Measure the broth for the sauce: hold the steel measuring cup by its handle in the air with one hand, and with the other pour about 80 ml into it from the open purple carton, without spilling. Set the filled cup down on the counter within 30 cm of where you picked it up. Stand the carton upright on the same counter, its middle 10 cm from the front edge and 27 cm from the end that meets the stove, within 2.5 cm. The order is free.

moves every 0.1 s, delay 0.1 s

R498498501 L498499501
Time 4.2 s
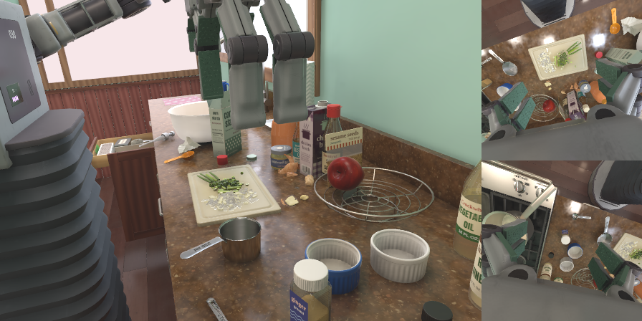C520 R499514319499600500473500596112e414493280 L478507455500600500472500596112e415466533

R499499502500499498500 L500499502500499500500
R501502503500497496494 L502500503500497500500
R504506506500493492500 L506501506499493501500
R507511509500489487492 L511503510499489501500
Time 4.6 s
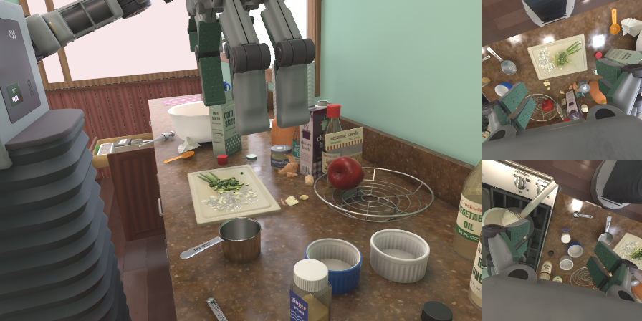C520 R500516320505600500468501595106e413495279 L480507456500600500467500595112e416467533

R510516511499486483500 L516504514499485502500
R512521513498484480492 L520505516498482502500
R514524516497484477500e479524494 L523507518498479502500
R515525518497484476492 L524508520498477502500
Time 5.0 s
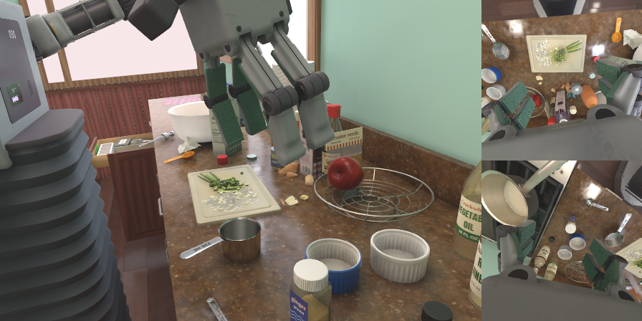C520 R506525326532595501450517585093e406505277 L489510462496600497444501583112e417469531

R515524518498484475500 L525507520497477502500
R514522519498484475500 L525507519497478502500
R511521520498484476500 L524507518496479503500
R509520521498484476500e473514498 L524507519495478503500
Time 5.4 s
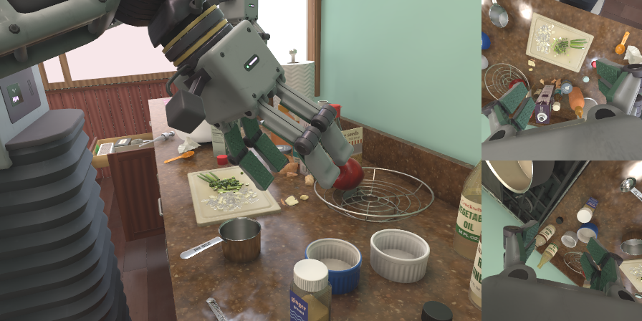C520 R513535333562578507442540571086e395515276 L501514470493599490420500560112e420472529

R505518521498485476500e474505498 L524507519494478502500
R500517522498484477500e473501497 L524507519494478501500
R494516522498483477500e472509500 L525507519494479501500
R490515521498483478500e472517503 L525506518493479501500
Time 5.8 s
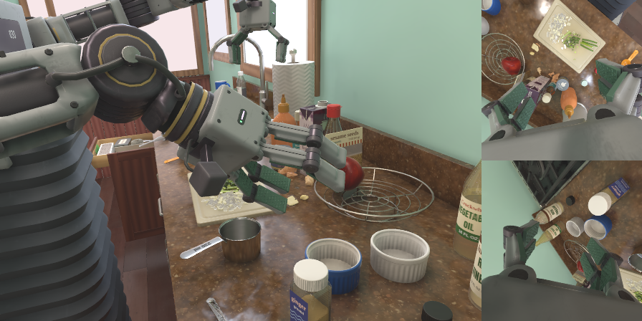C520 R515543342581554521444562555086e383518276 L512517477494598479405501531112e423476527

R485516520498483478500 L524508518492479501500
R481515518497482478500 L525507519492479500500
R475515516496481480500e475499501 L524507519492479499500
R471515513496480481500e481487498 L523506517492480498500
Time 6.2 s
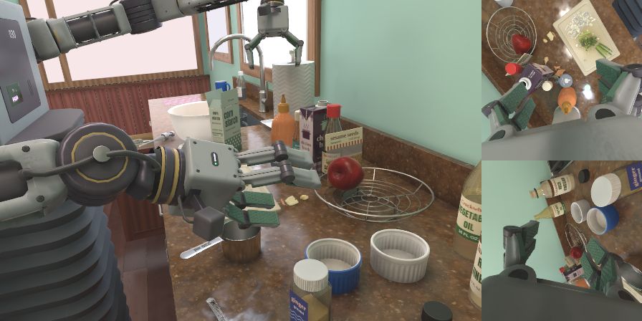C520 R508550350586530540454581537086e371522278 L524521485501594467400501500112e425481524

R469515510496481483500e491475495 L521506515492482498500
R471513506496483485500e499470493 L518505511493485498500
R472513505496484487500e506473494 L516505508494487498500
R470514504496483487500 L516506505495487498500
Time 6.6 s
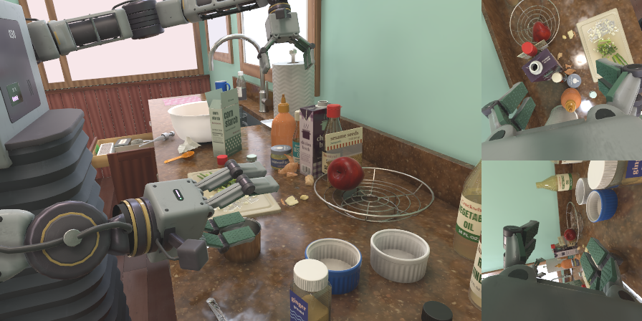C520 R496556353579515560467592520086e367512276 L533524490511590458403501476112e427484523

R464518502495481486500 L517508500494486498500
R458521501494478485500 L518510494494486497500
R458523499494477485500 L518513487494486496500
R461523497494479486500 L517514482494487496500
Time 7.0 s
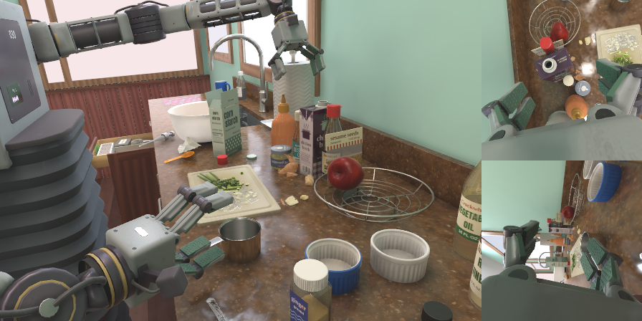C520 R481565354560507580484599504086e369504275 L541529487522586454410500456112e428488521

R468522498495482489500 L514513481495490497500
R476519499497486492500e526494498 L511510484497492497500
R484513500498490495500e526491498 L507507488498494498500
R491508500498494497500 L503504493498497499500
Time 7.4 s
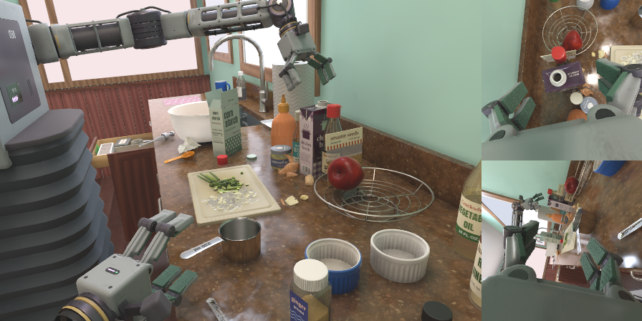C520 R470573354543505590496600496086e377501274 L547534480531583453416500445112e429492520

R495503501 L500501497
L498498500500499499500
hold
hold
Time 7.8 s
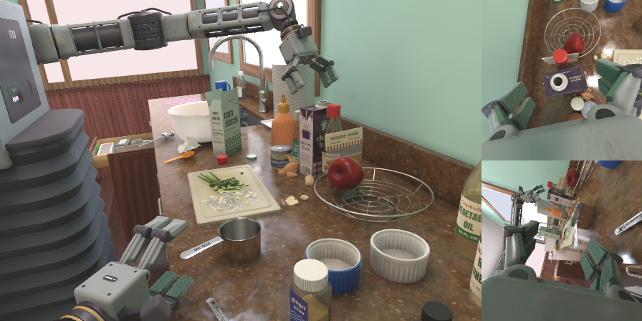C520 R469574354541505591498600495086e378501274 L548535479532582453417500444112e429492520

hold
hold
R499498501 L497498500
R498497501
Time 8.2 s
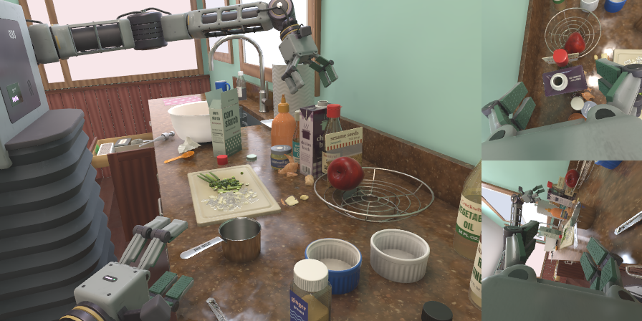C520 R469574354541505591498600495086e378501274 L548535479532582453417500444112e429492520

hold
L497498501
hold
hold
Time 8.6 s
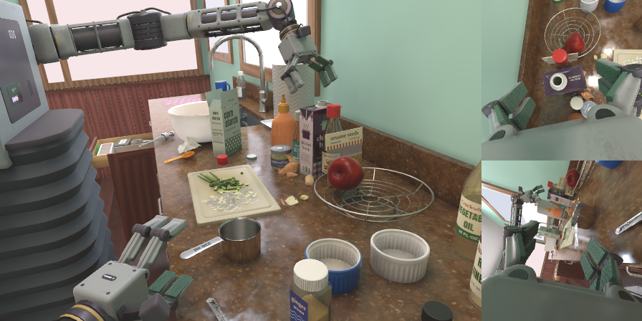C520 R469574354541506591498600495086e378501274 L547535479532582453417500444112e428492520

R499500502500500500460 L498501500
R499501503500500500460e512498500 L498505500
R500504504500500500460e517497500 L498510499
R500507506500500500468e519498500 L499515498499501500500
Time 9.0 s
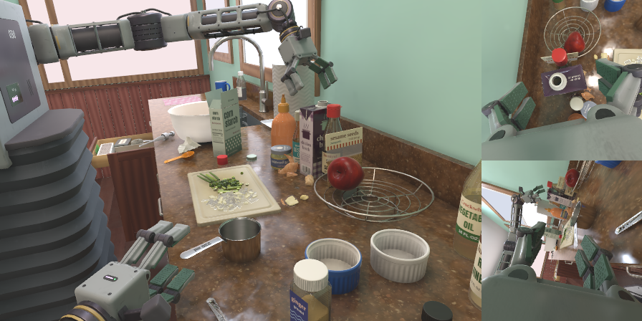C520 R469575355541506591497600495046e381500274 L547537478532582453417500444112e429493520

R501509508e522500501 L500522496
R502511510e526501502 L501526495
R502510513e529501503 L501526496
R502510514e530501504 L501525496
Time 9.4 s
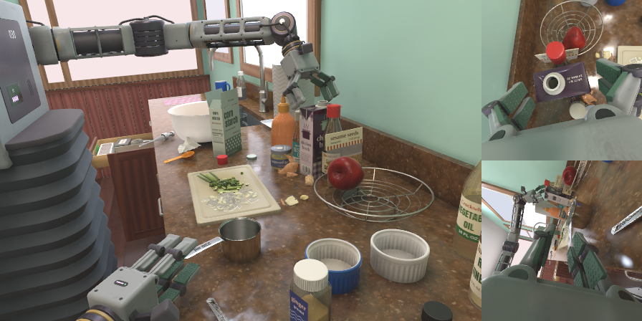C520 R471580359541505591498600495034e391500274 L549548476531582452416499445112e430498517

R504507516e528503505 L500522497
R505504518e525504505 L499518497
R506502520e523504505 L499513499
R506500521e522504505 L498509500
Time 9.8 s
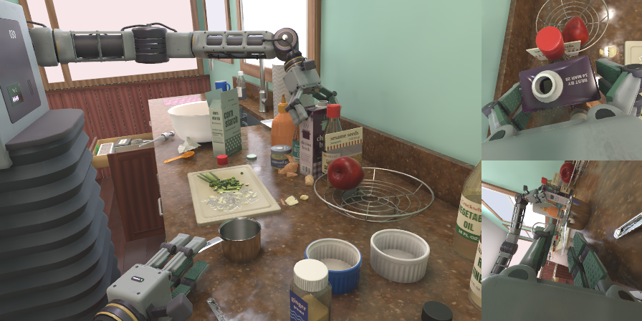C520 R474583366541505591497600495034e401501275 L549557475531582452417500445112e431503515

R506499519e520504505 L498505501
R504499516 L497502500
R503499512 L497500500
R502498508
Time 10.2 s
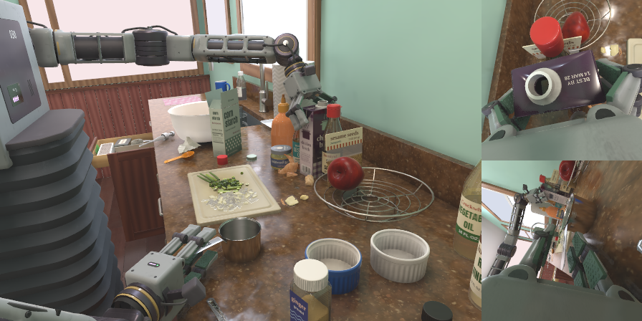C520 R477584372541506591497600495034e406502277 L549559475531582452417500445112e431504515

hold
hold
R499499500
R499499501500500500466 L498498500500500500460
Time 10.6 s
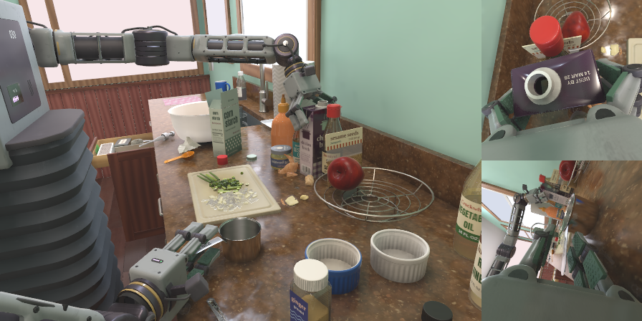C520 R477584373541506591497600495034e407502277 L549559475531582452417500445112e431504514

L498498500500500500460
L497498501500500499460
L496499501500500500460
L497500501500500500490
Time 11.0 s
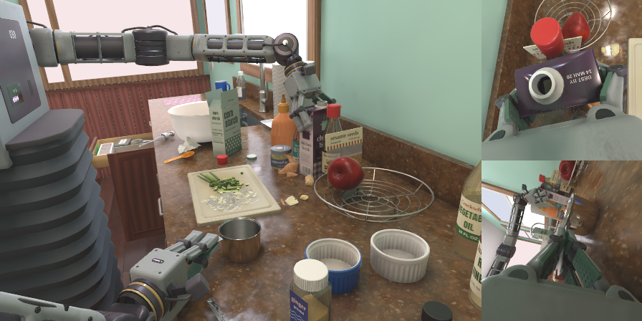C520 R477584373541506591497600495002e407502277 L550559475532582452416500445094e431504515

L497500500500500500490
L497500500500500500490
hold
hold
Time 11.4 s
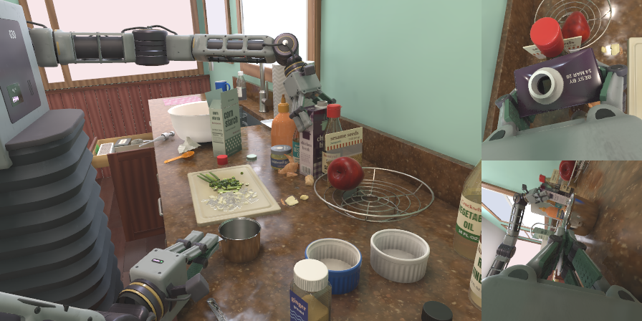C520 R477584373541505591498600495002e407502277 L550559475532582452416501445094e431504515

hold
hold
L497498500
L497495500
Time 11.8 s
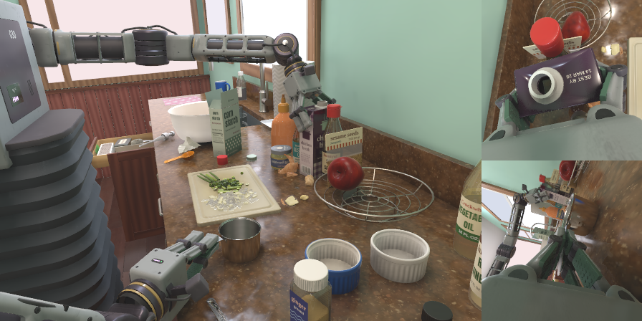C520 R477584373541505591497600495002e407502277 L550559475532582452416501445093e431503515

L496489500
L496482500
R498497500 L495474500
R498495500 L492468499
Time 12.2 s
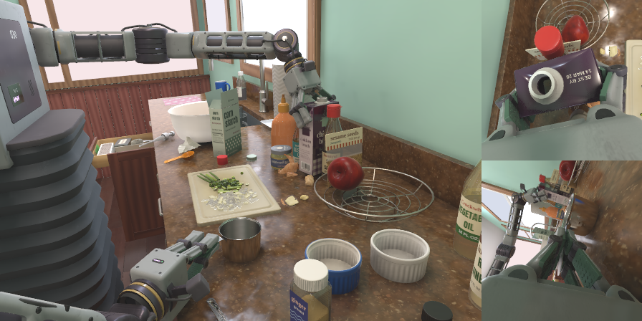C520 R477584373541506591497600495002e407502277 L549554474532582452416500445093e430501517

R498492500500500499500 L488464497
R498488501 L484465493499500500500e496481511
R498484501501500499500 L479468489
R499481501 L474471486
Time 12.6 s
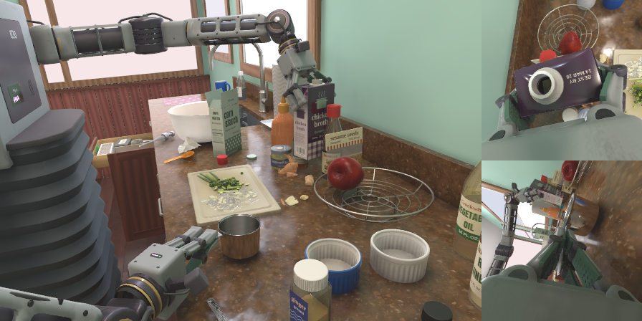C520 R477580373541505591498600495002e404501276 L543540471532582452417500445093e426493525

R499479501502500499500 L469476482
R498478501502500499500 L467481479
R498478502502500499500 L466487478501501500500
R498480504502499499500 L466491479502502500500
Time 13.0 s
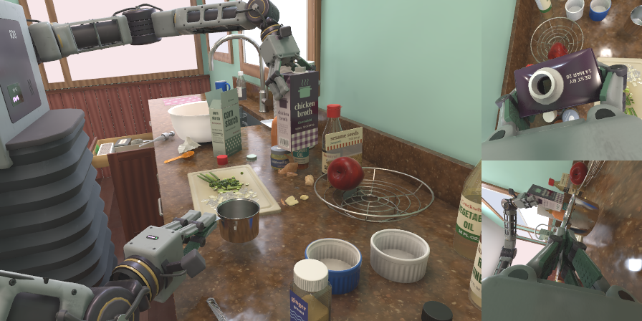C520 R477571374541503591499600498002e399498275 L530533463532582453417501445093e420487534

R499482508502499499500 L469496480503503500500
R499486512502499499500 L473501483506504499500
R499490516 L478506485509506498500
R498492520501499499500 L481509488511508498500
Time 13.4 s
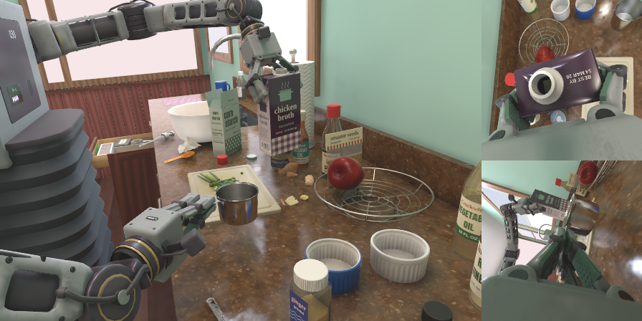C520 R477566378540500592500600500002e399498275 L519535455531586459414508450093e417483537

R498493521 L483510489512508498500
R498494522500499500500 L484511490513508498500
R497495522500498500500 L484510490513509497500
R497495522 L485510491514509497500
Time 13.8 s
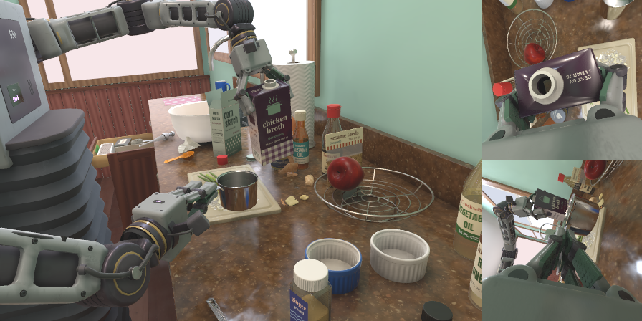C520 R477564388538499593500600501002e404500276 L512541451531591472409520464093e419479534

R498495522500499500500 L486509491514507497500e508488484
R498495523 L487508491514506497500e508488483
R498495522499499500500 L489506491513505496500e508488482
R497495522500498500500 L491504492513504496500e508487480
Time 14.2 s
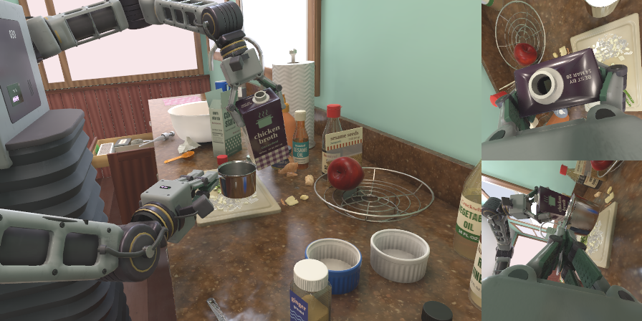C520 R478563397537500593500600500002e410502278 L508545447534593487407531478093e421474528

R497494522 L493501494514502496500
R498495522500499499500 L494499494514501496500
R498495521 L496498494513500495500
R498495521500498500500 L496499494512500495500
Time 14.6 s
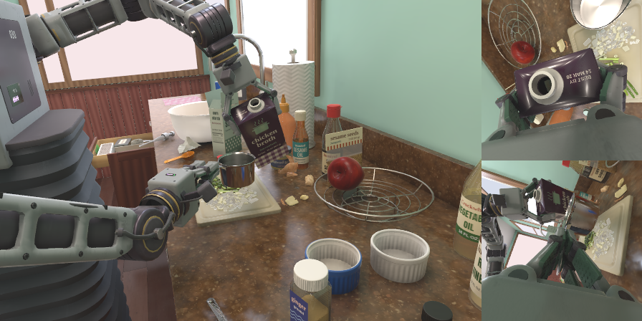C520 R478561406535500594500600500002e416504280 L506547444540592505409540486093e424468519

R497495518 L496498496511500495500
R498496515 L496498497509500496500
R498497510 L497497498507500498500
R498497507 L497497498505500499500
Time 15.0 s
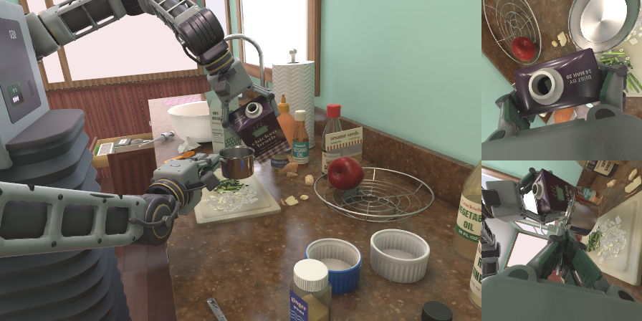C520 R478560412533500594500600500002e421506282 L505547442545588516412546492093e425465512

L497497500503500499500
hold
L498497501
hold
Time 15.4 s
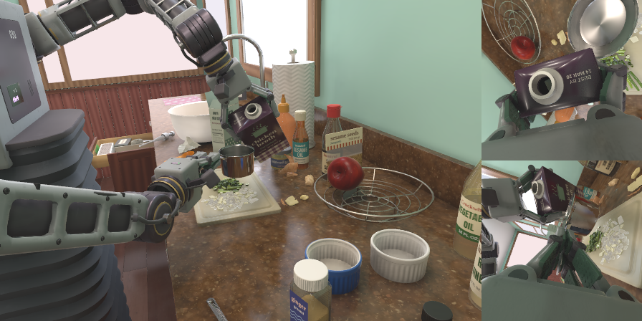C520 R478560413533500594500600500002e421506283 L505547442545588517412547493093e425465511

L498497500502500499500
hold
hold
R497498501
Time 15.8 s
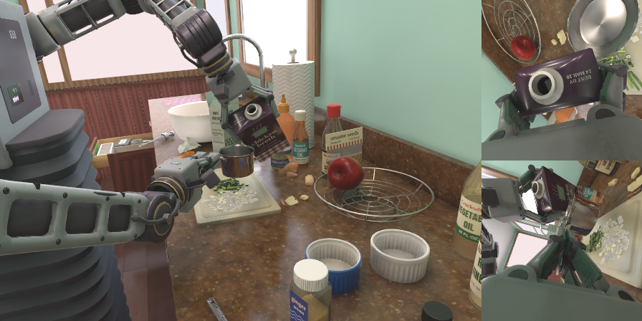C520 R478560413533500594500600500002e421506283 L505548441545587518412547493093e426464511

R497498501
hold
hold
L498497499506500497500
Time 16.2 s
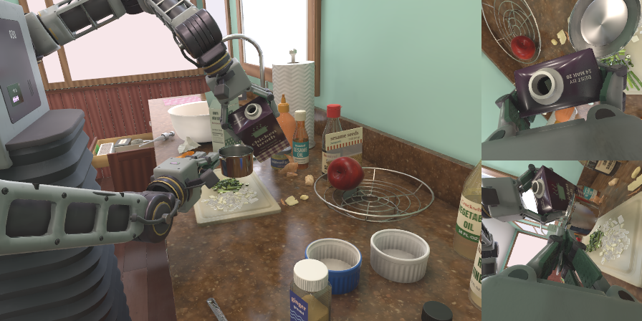C520 R477560413533500594500600500002e421506283 L505547441545587518412547493093e426464511

L498497497511500496500
L497496496512500495500
L497495498511500495500
L497495500510500496500
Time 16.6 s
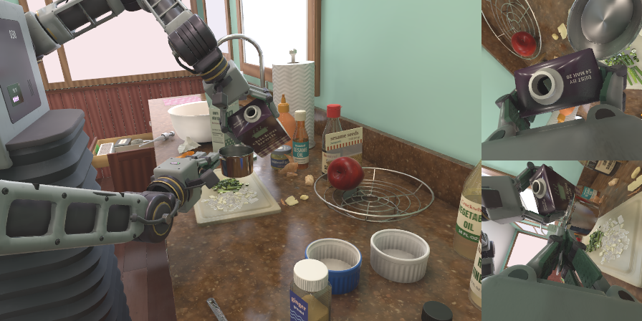C520 R477560413533500594500600500002e421506283 L505547440551580531415553500093e427462502

L498495500509500497500
L499496501508500497500
L498496500506500498500
L497496500504500499500
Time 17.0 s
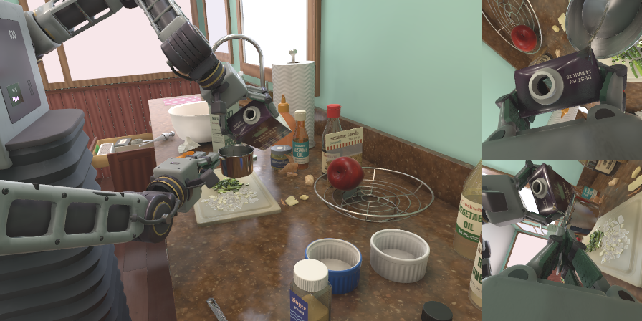C520 R477560413533500594500600500002e421506283 L505547440554575538417556506093e427461497

hold
L498497500
L498497500501500499500
hold
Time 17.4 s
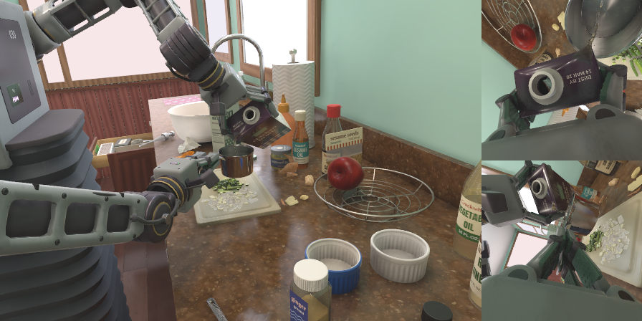C520 R477560413533500594500600500002e421506283 L504547440554575539417556506093e427461496

L498497501
L498497501502500499500
hold
hold
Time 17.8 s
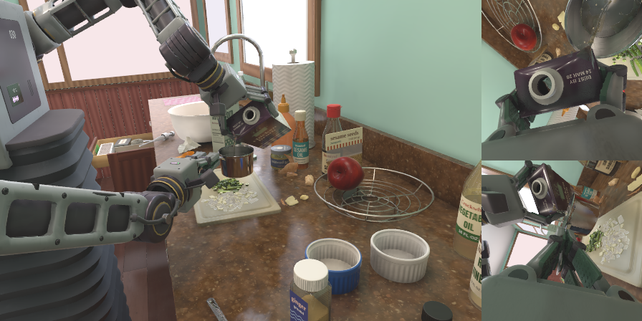C520 R477560413533500594500600500002e421506283 L504547440554574540418556507093e427461496

hold
hold
hold
L499496502
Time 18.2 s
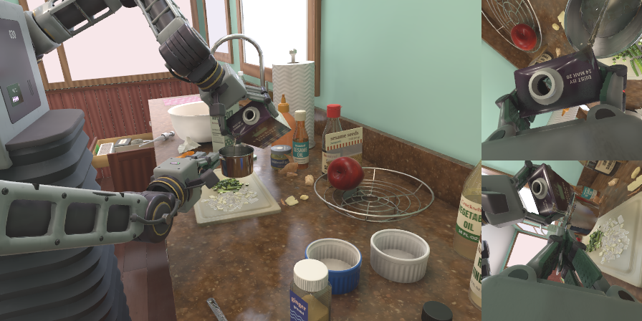C520 R477560413533500594500600500002e421506283 L504547440554574540418556507093e427461496

hold
hold
hold
hold
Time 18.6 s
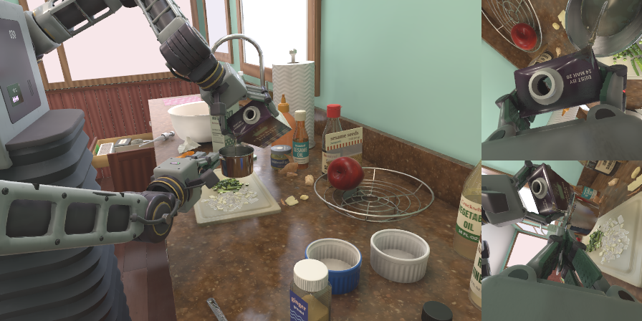C520 R477560413533500594500600500002e421506283 L505546440554574540418556507093e427461496

L497497500502500499500
L497497500503500499500
L498497500503500499500
hold
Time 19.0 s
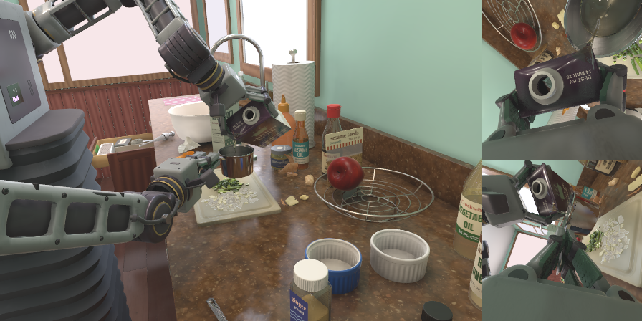C520 R477560413533500594500600500002e421506283 L504546440554573541418557508093e427460495

hold
hold
hold
hold
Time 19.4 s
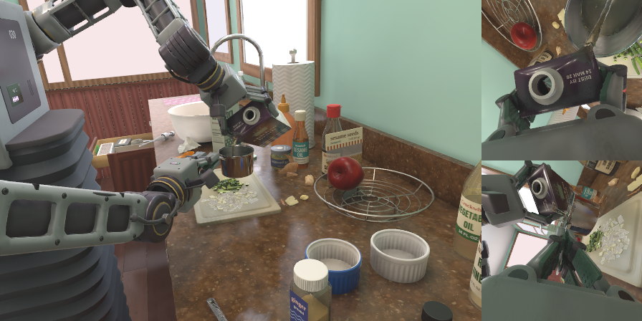C520 R477560413533500594500600500002e421506283 L504546440554573541418557508093e427461495

hold
hold
hold
L498497501502500499500
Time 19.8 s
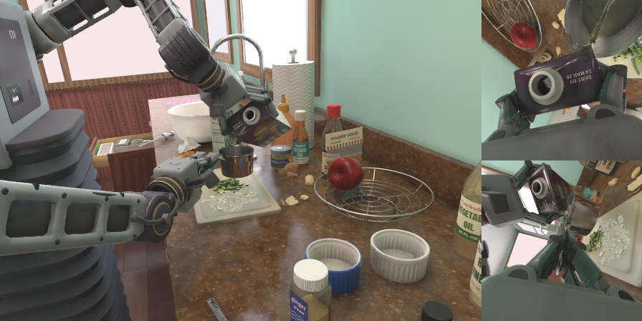C520 R477560413533500594500600500002e421506283 L504546440554573541418557508093e427461495

L498496500
L498496500503500499500
L498497500503500499500
hold
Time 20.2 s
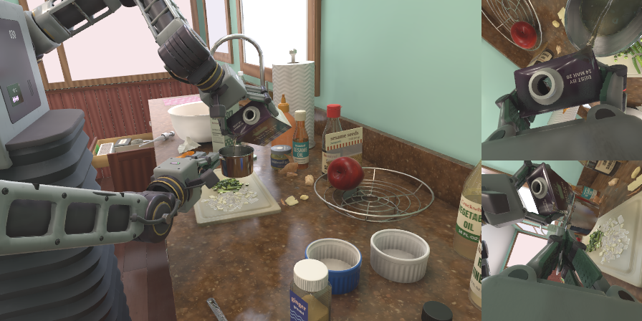C520 R477560413533500594500600500002e421506283 L504546440555572543418557509093e427460494

hold
L498497501501500499500
hold
hold
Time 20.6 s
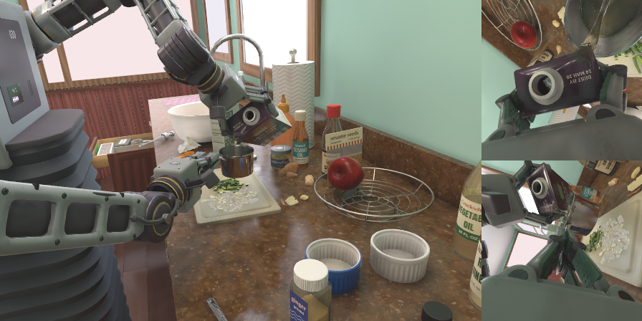C520 R477560413533500594500600500002e421506283 L504546440555572543419557509093e427460494

L498496500502500499500
hold
L497497500502500499500
L497497501502500499500
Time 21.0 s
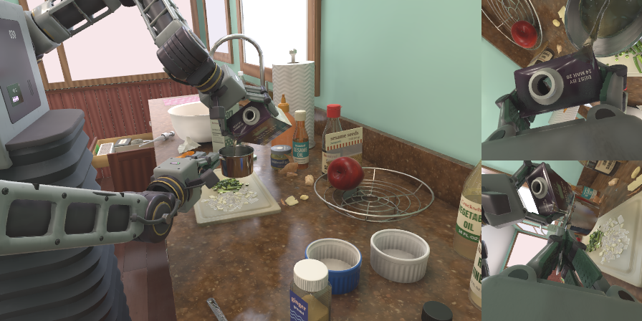C520 R477560413533500594500600500002e421506283 L504546439556571543419558510093e427460493

hold
hold
hold
hold
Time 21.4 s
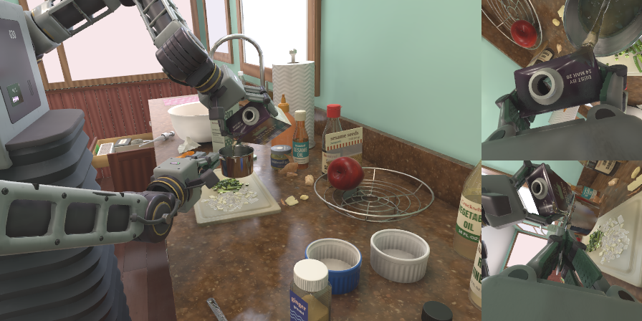C520 R477560413533500594500600500002e421506283 L504546440556570544419558510093e427460493

hold
hold
hold
hold
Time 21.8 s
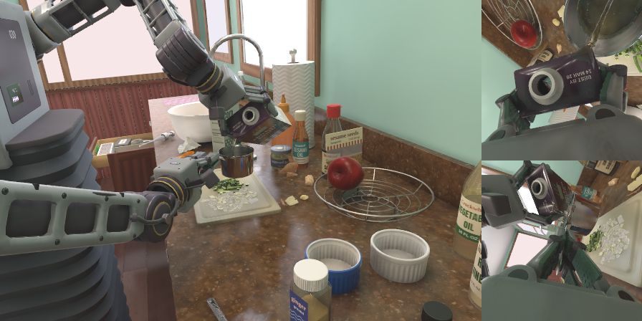C520 R477560413533500594500600500002e421506283 L504546439556570544419558510093e427460493

hold
hold
hold
hold
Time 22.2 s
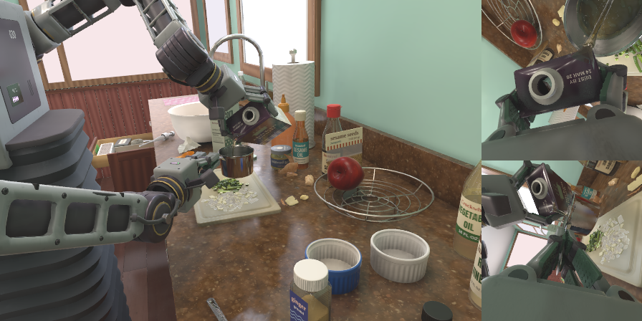C520 R477560413533500594499600500002e421506283 L504546440556570544419558510093e427460493

hold
hold
hold
hold
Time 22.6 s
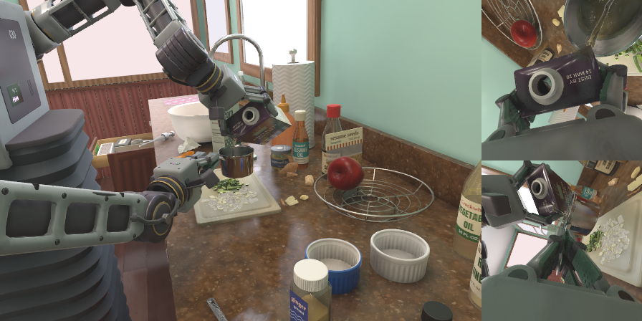C520 R477560413533500594499600500002e421506283 L504546440556570544419558510093e427460493

hold
hold
hold
hold
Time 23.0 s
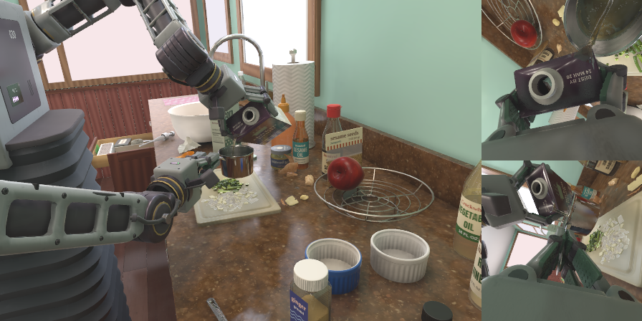C520 R477560413533500594499600500002e421506283 L504546439556570544419558510093e427460493

hold
hold
hold
L499498501497500501500
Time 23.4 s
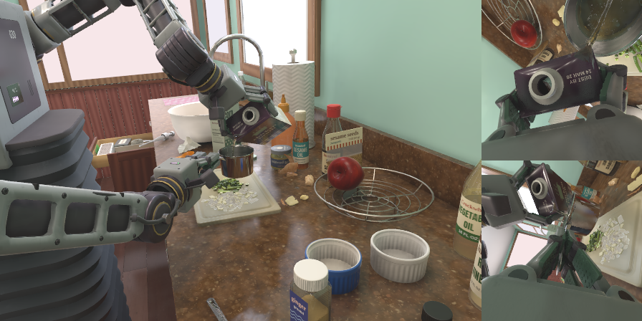C520 R477560413533500594499600500002e421506283 L504546440556570544419558510093e427460493

L499499502492500503500
L499499504489500504500
L499499504489500504500
L499498503490500504500
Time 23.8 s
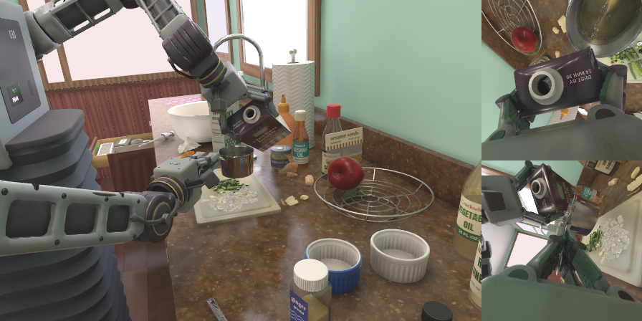C520 R477560413533500594499600500002e421506283 L505547440551580532415553501093e427462502

L499498502491500503500
L499497502492500502500
L499496503494500502500
hold
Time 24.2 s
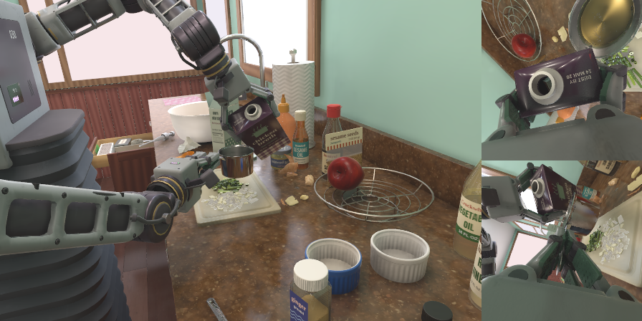C520 R477560413533500594499600500002e421506283 L505547441546586521413548494093e426464509

L498496501
L498497501501500499500
hold
L498497501
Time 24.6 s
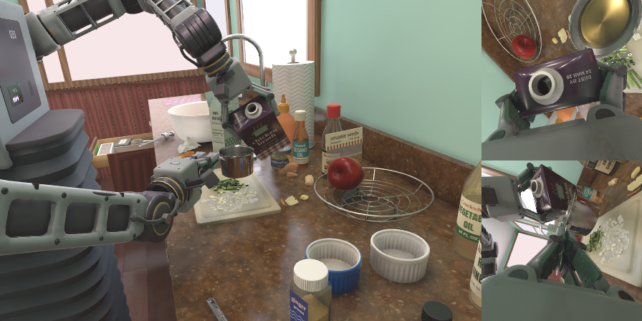C520 R477560413533500594499600500002e421506283 L505547441546586520413548494093e426464510

hold
hold
hold
hold
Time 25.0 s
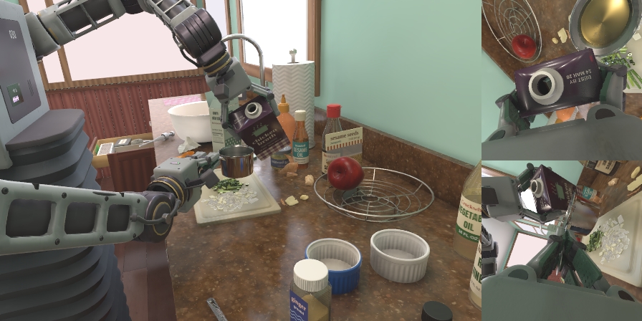C520 R477560413533500594499600500002e421506283 L505547441546586520413548494093e426464510

hold
hold
hold
hold
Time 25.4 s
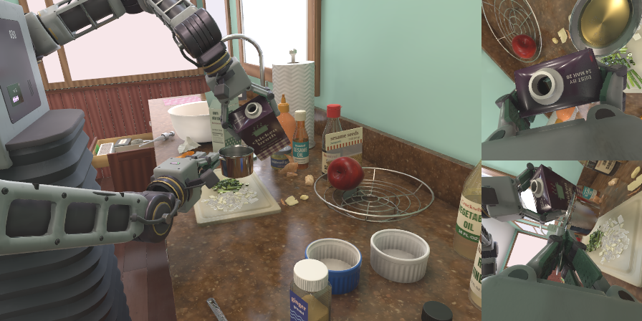C520 R477560413533500594499600500002e421506283 L505547441546586520413548494093e426464510

hold
hold
hold
hold
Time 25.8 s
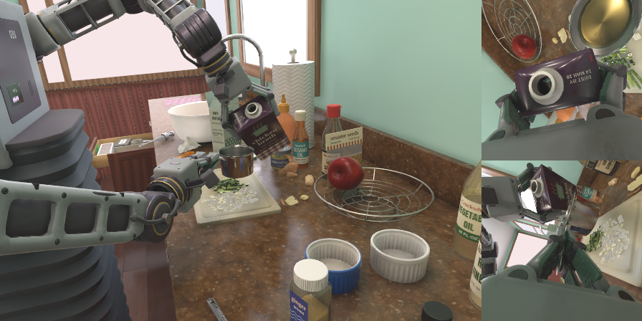C520 R477560413533500594499600500002e421506283 L505547441546586520413548494093e426464510

hold
L498497501500500500500
L498497502498500500500
R499498500500500499500 L499496503496500501500
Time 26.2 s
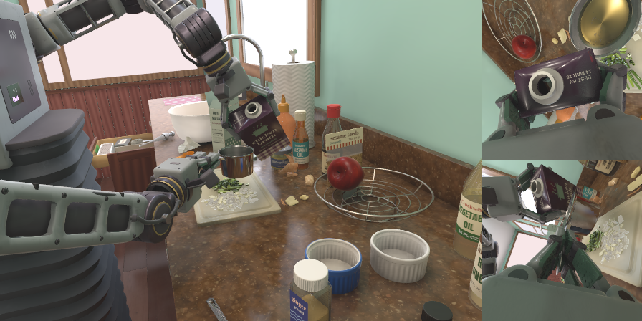C520 R477560413533500594499600500002e421506283 L505547442546587518412547493093e425465511

R500499500 L499496504495500502500
R501500497500502499500 L500496505493500503500
R503502493500505500500 L500496506491500503500
R505504489500507500500 L500495506489500503500
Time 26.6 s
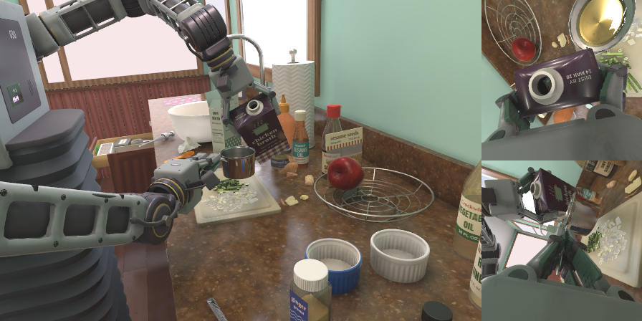C520 R479561411536500593500600500002e420506282 L506546443541591507410542488093e424467518

R508505487500509500500 L500495507489500504500
R510507484499511500500 L500495506489500504500
R511508481499512500500 L501495506489500504500e496511514
R512508481499512500500 L500493504490500503500e496510512
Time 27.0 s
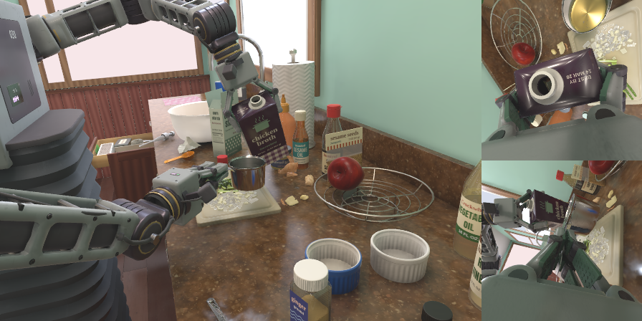C520 R483565404550502587499600499002e417505281 L507545446534593491407532481093e422472526

R512509481499513500500 L499492501490499503500e497512511
R510511483499511500500 L497490496489499504500e498510508
R507513486500509500500 L497487494489498504500e498507506
R505515490500507500500 L496485490489498503500e499508505
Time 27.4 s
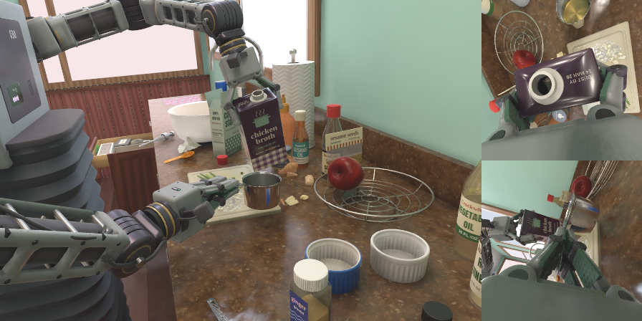C520 R487570396563503577498600498002e416506281 L507542444528593476406522475093e420476531

R503517494500505500500 L495484487489498503500e499507504
R501518497500503500500 L494482486489498503500e500508503
R499519499 L494482485489497503500e500507502
R499517500e513507508 L494483486489497503500e501508501
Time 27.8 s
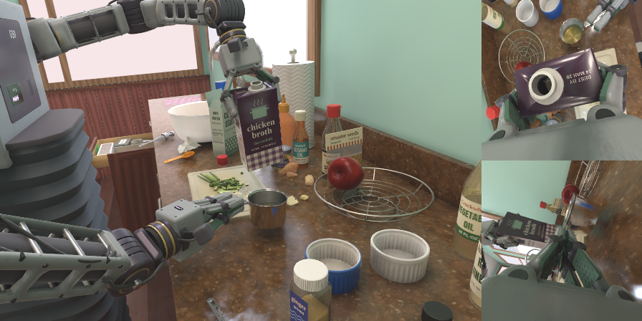C520 R489579394567503574498600498002e420509283 L505536438524589461406512469093e420479533

R498514501e513506508 L495484487489498503500e501508501
R499509501 L496485489490498503500e501507501
R498506501 L496487492493498502500e501505500
R499502501 L496490494495499501500e501504500
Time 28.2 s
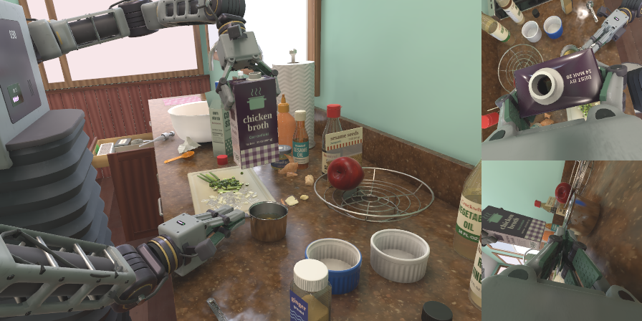C520 R489584394567503574498600498002e424511285 L504531433521584450406503465093e420482534

R498501501 L496494496497500501500e501503499
L498495498498500500500e502502498
Le502503498
R499499500
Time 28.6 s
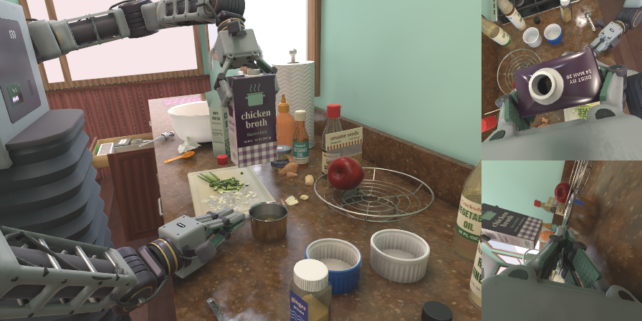C520 R489584394567503574498600498002e424511285 L503530432521582447407501464093e420482534

hold
R499499501499500500524
L498497501
L498497501499500500500
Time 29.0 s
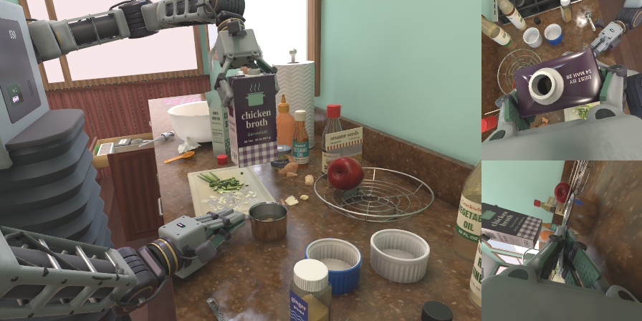C520 R489585394567503574498600497017e424511285 L503530432521582447407501464093e420483534

hold
L497497500
R498498500 L496497496
L496498490
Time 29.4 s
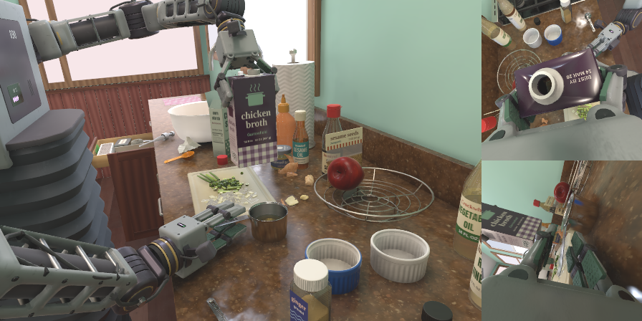C520 R489585394567503574498600497030e424511285 L503530431521582446407500464093e420483534

R496498498 L494498481
R494498495 L492498474e510495484
R490498490 L490499466e512495480
R485498485 L489500461e513496477
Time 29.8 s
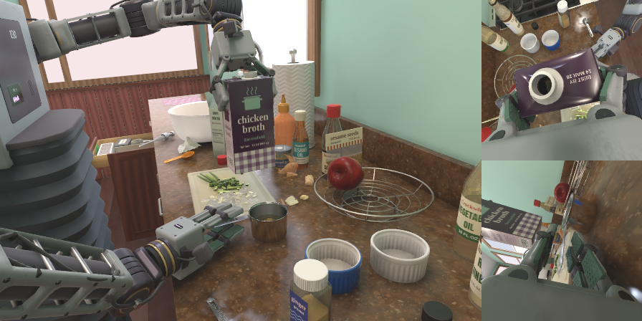C520 R487584392567504574498600497030e422510284 L500531420521582447407500464093e423481528

R481497479 L488500459e514494473
R478496474500499500500 L488499458
R476492471500498501500 L488498458
R476490469499497501500 L488500459
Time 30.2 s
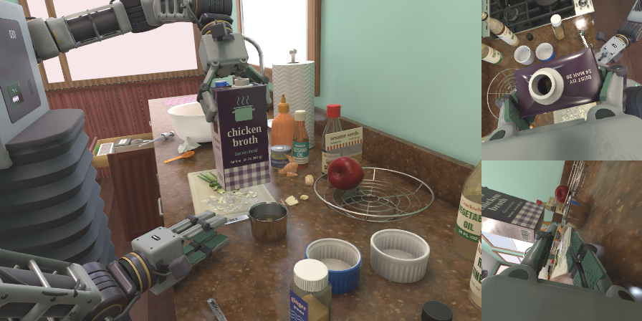C520 R478583381566504575497600497030e411505279 L495532401521582447407500464093e428478517

R475487465499494500500 L488500458
R474485462499492501500 L489500459
R473483459498490501500 L489501460
R473484458498490501500 L490503464
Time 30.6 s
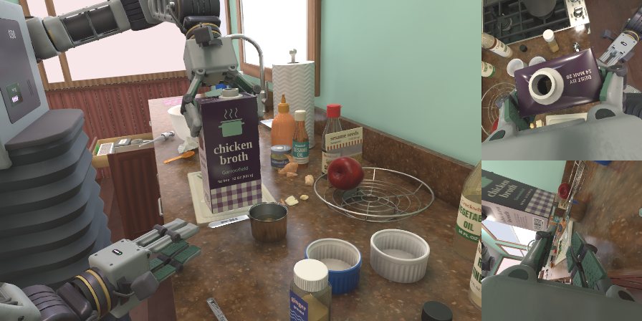C520 R466577365559507581496600494030e392493274 L491533383520582447407500464093e432477503

R476487463499490500500 L491509471
R479490469500491500500 L493516479
R485492478500493500500 L495524488
R490494486500496500500 L498528495
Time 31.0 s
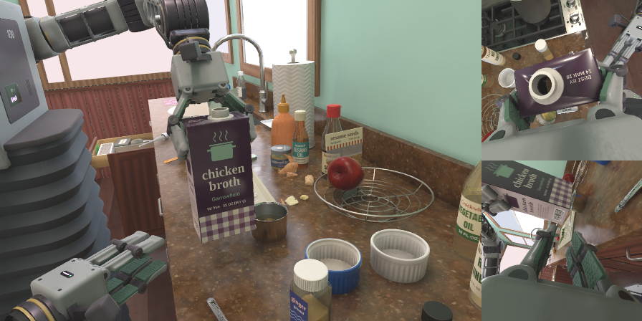C520 R457573352549509587495600492030e383483275 L488541373521582447407501465093e434479495

R495496494 L498530499
L498528502
R499498500 L497524502
L498519501e502509494
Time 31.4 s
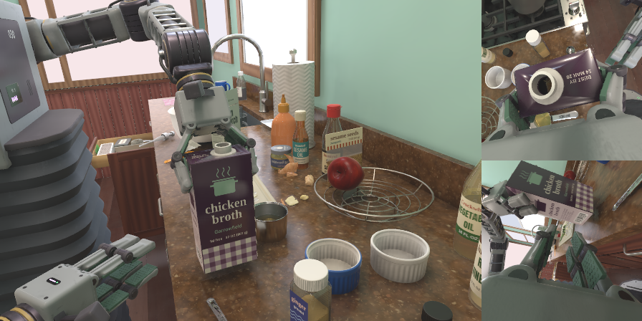C520 R456573350547509588495600492030e382482275 L488554372521582446407500464093e435485493

L498513501e502506493
L498507501
R498498501 L498502502
L498501502
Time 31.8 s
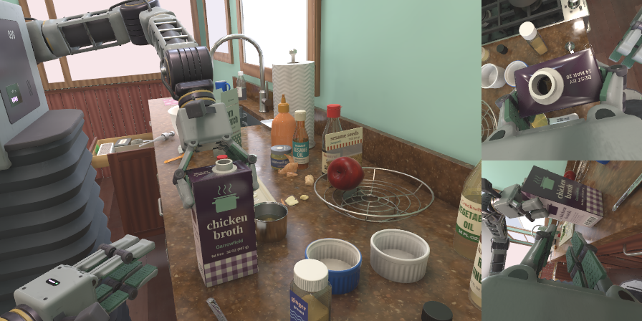C520 R456573350547509588496600492030e382482275 L488559372521582447407501464093e435486492

hold
hold
hold
hold
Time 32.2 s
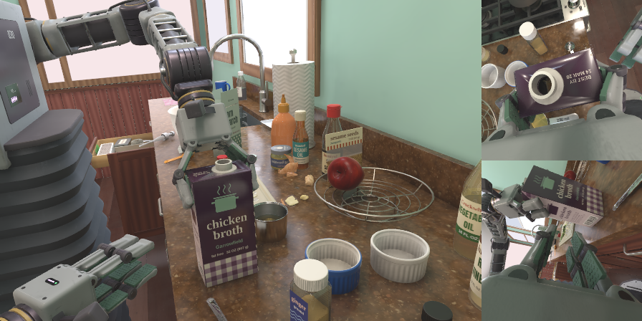C520 R456573350547509588496600492030e382482275 L488559372521582446407501464093e435486492

L498497501500500500500
hold
hold
hold
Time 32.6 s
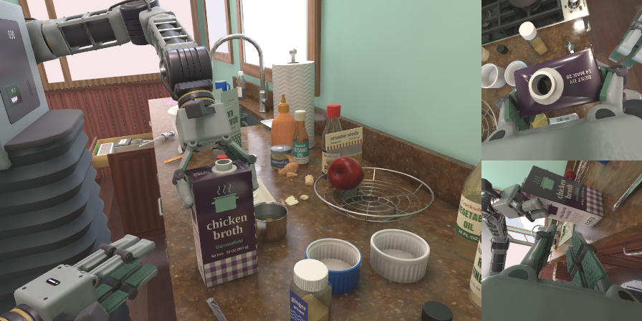C520 R456573350547509588496600492030e382482275 L488559372521582447407501464093e435486492

L499498501500500500518
hold
L498499501
L498499501
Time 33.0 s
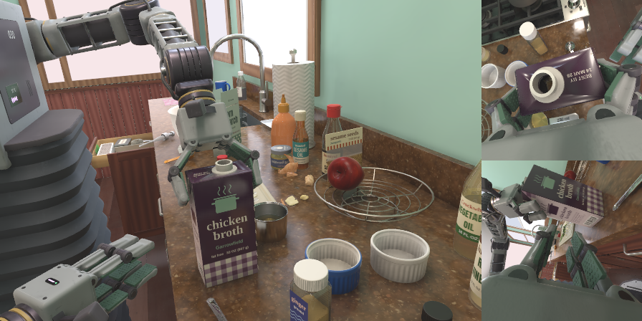C520 R456573350547509588496600492030e382482275 L488558372521582447407501464111e435486492

hold
L498497501
L498496502
L498489503
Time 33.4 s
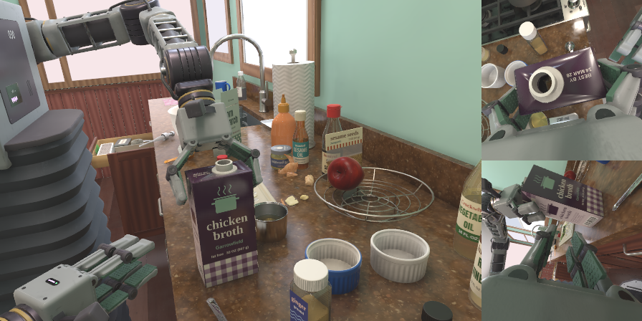C520 R456573350547509588496600492030e382482275 L488558372521582447407501464111e435486492

L497481504
L497470504501500501500
L497462504503500502500
L498456503504500502500
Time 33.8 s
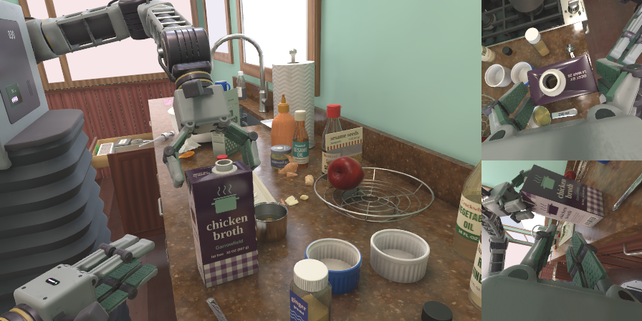C520 R456573350547509588496600492030e382482275 L487547374520583448407500464111e434481494

L498455503505500502500
L498458502506500502500
L498462501506500502500
L498472500505500502500
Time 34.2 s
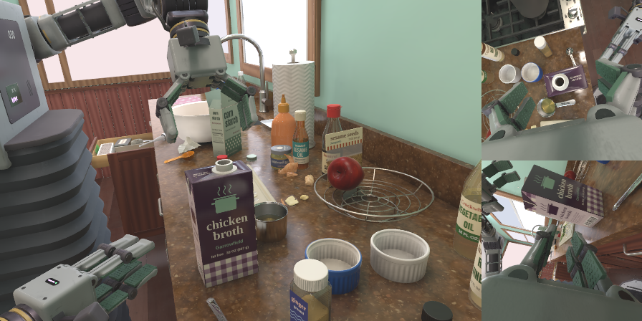C520 R456573350547509588496600492030e382482275 L487529374518588455407500464111e432472491

L498482501503500502500
L499491501
L499496501
hold
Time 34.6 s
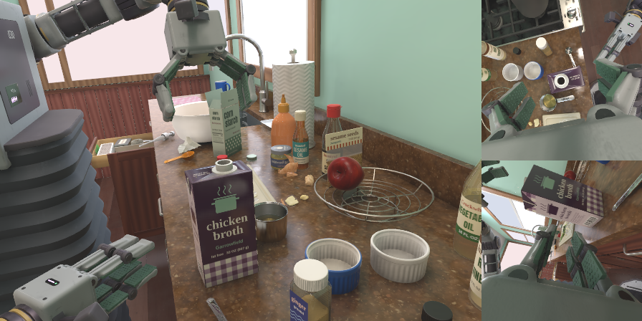C520 R456573350547509588496600492030e382482275 L487525374516589458407500464111e432471489

hold
hold
hold
hold
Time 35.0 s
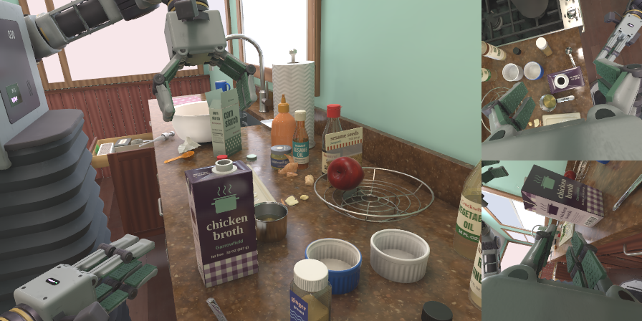C520 R456573350547509588496600492030e382482275 L487525374516589457407500464111e432471489

hold
hold
hold
hold
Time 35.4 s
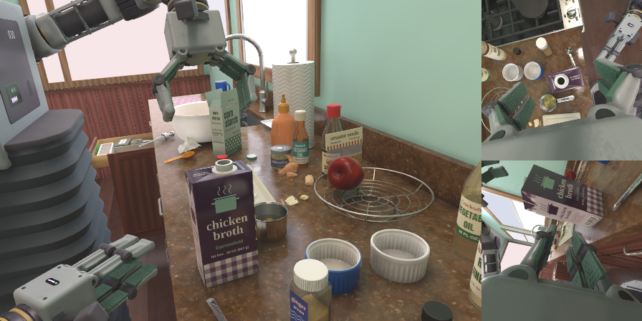C520 R456573350547509588496600492030e382482275 L487525374516589457407500464111e432471489

hold
hold
hold
hold
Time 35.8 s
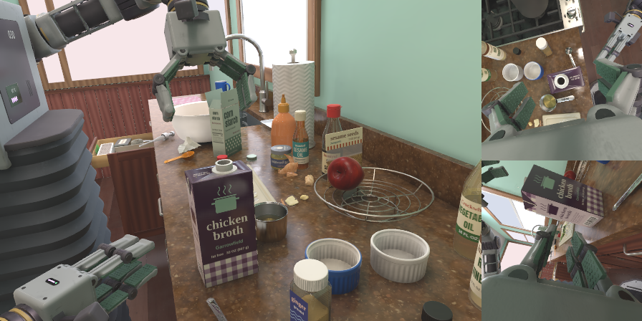C520 R456573350547509588496600492030e382482275 L487525374516589457407500464111e432471489

hold
hold
hold
hold
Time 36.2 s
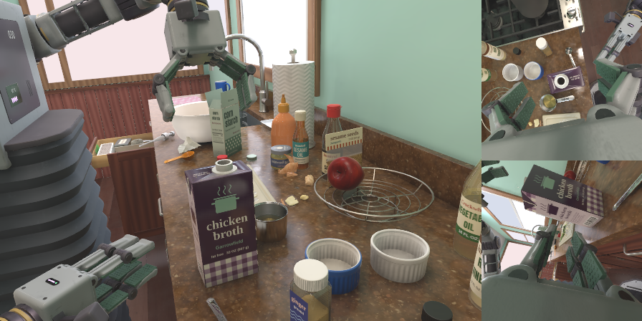C520 R456573350547509588496600492030e382482275 L487525374516589457407500464111e432471489

done
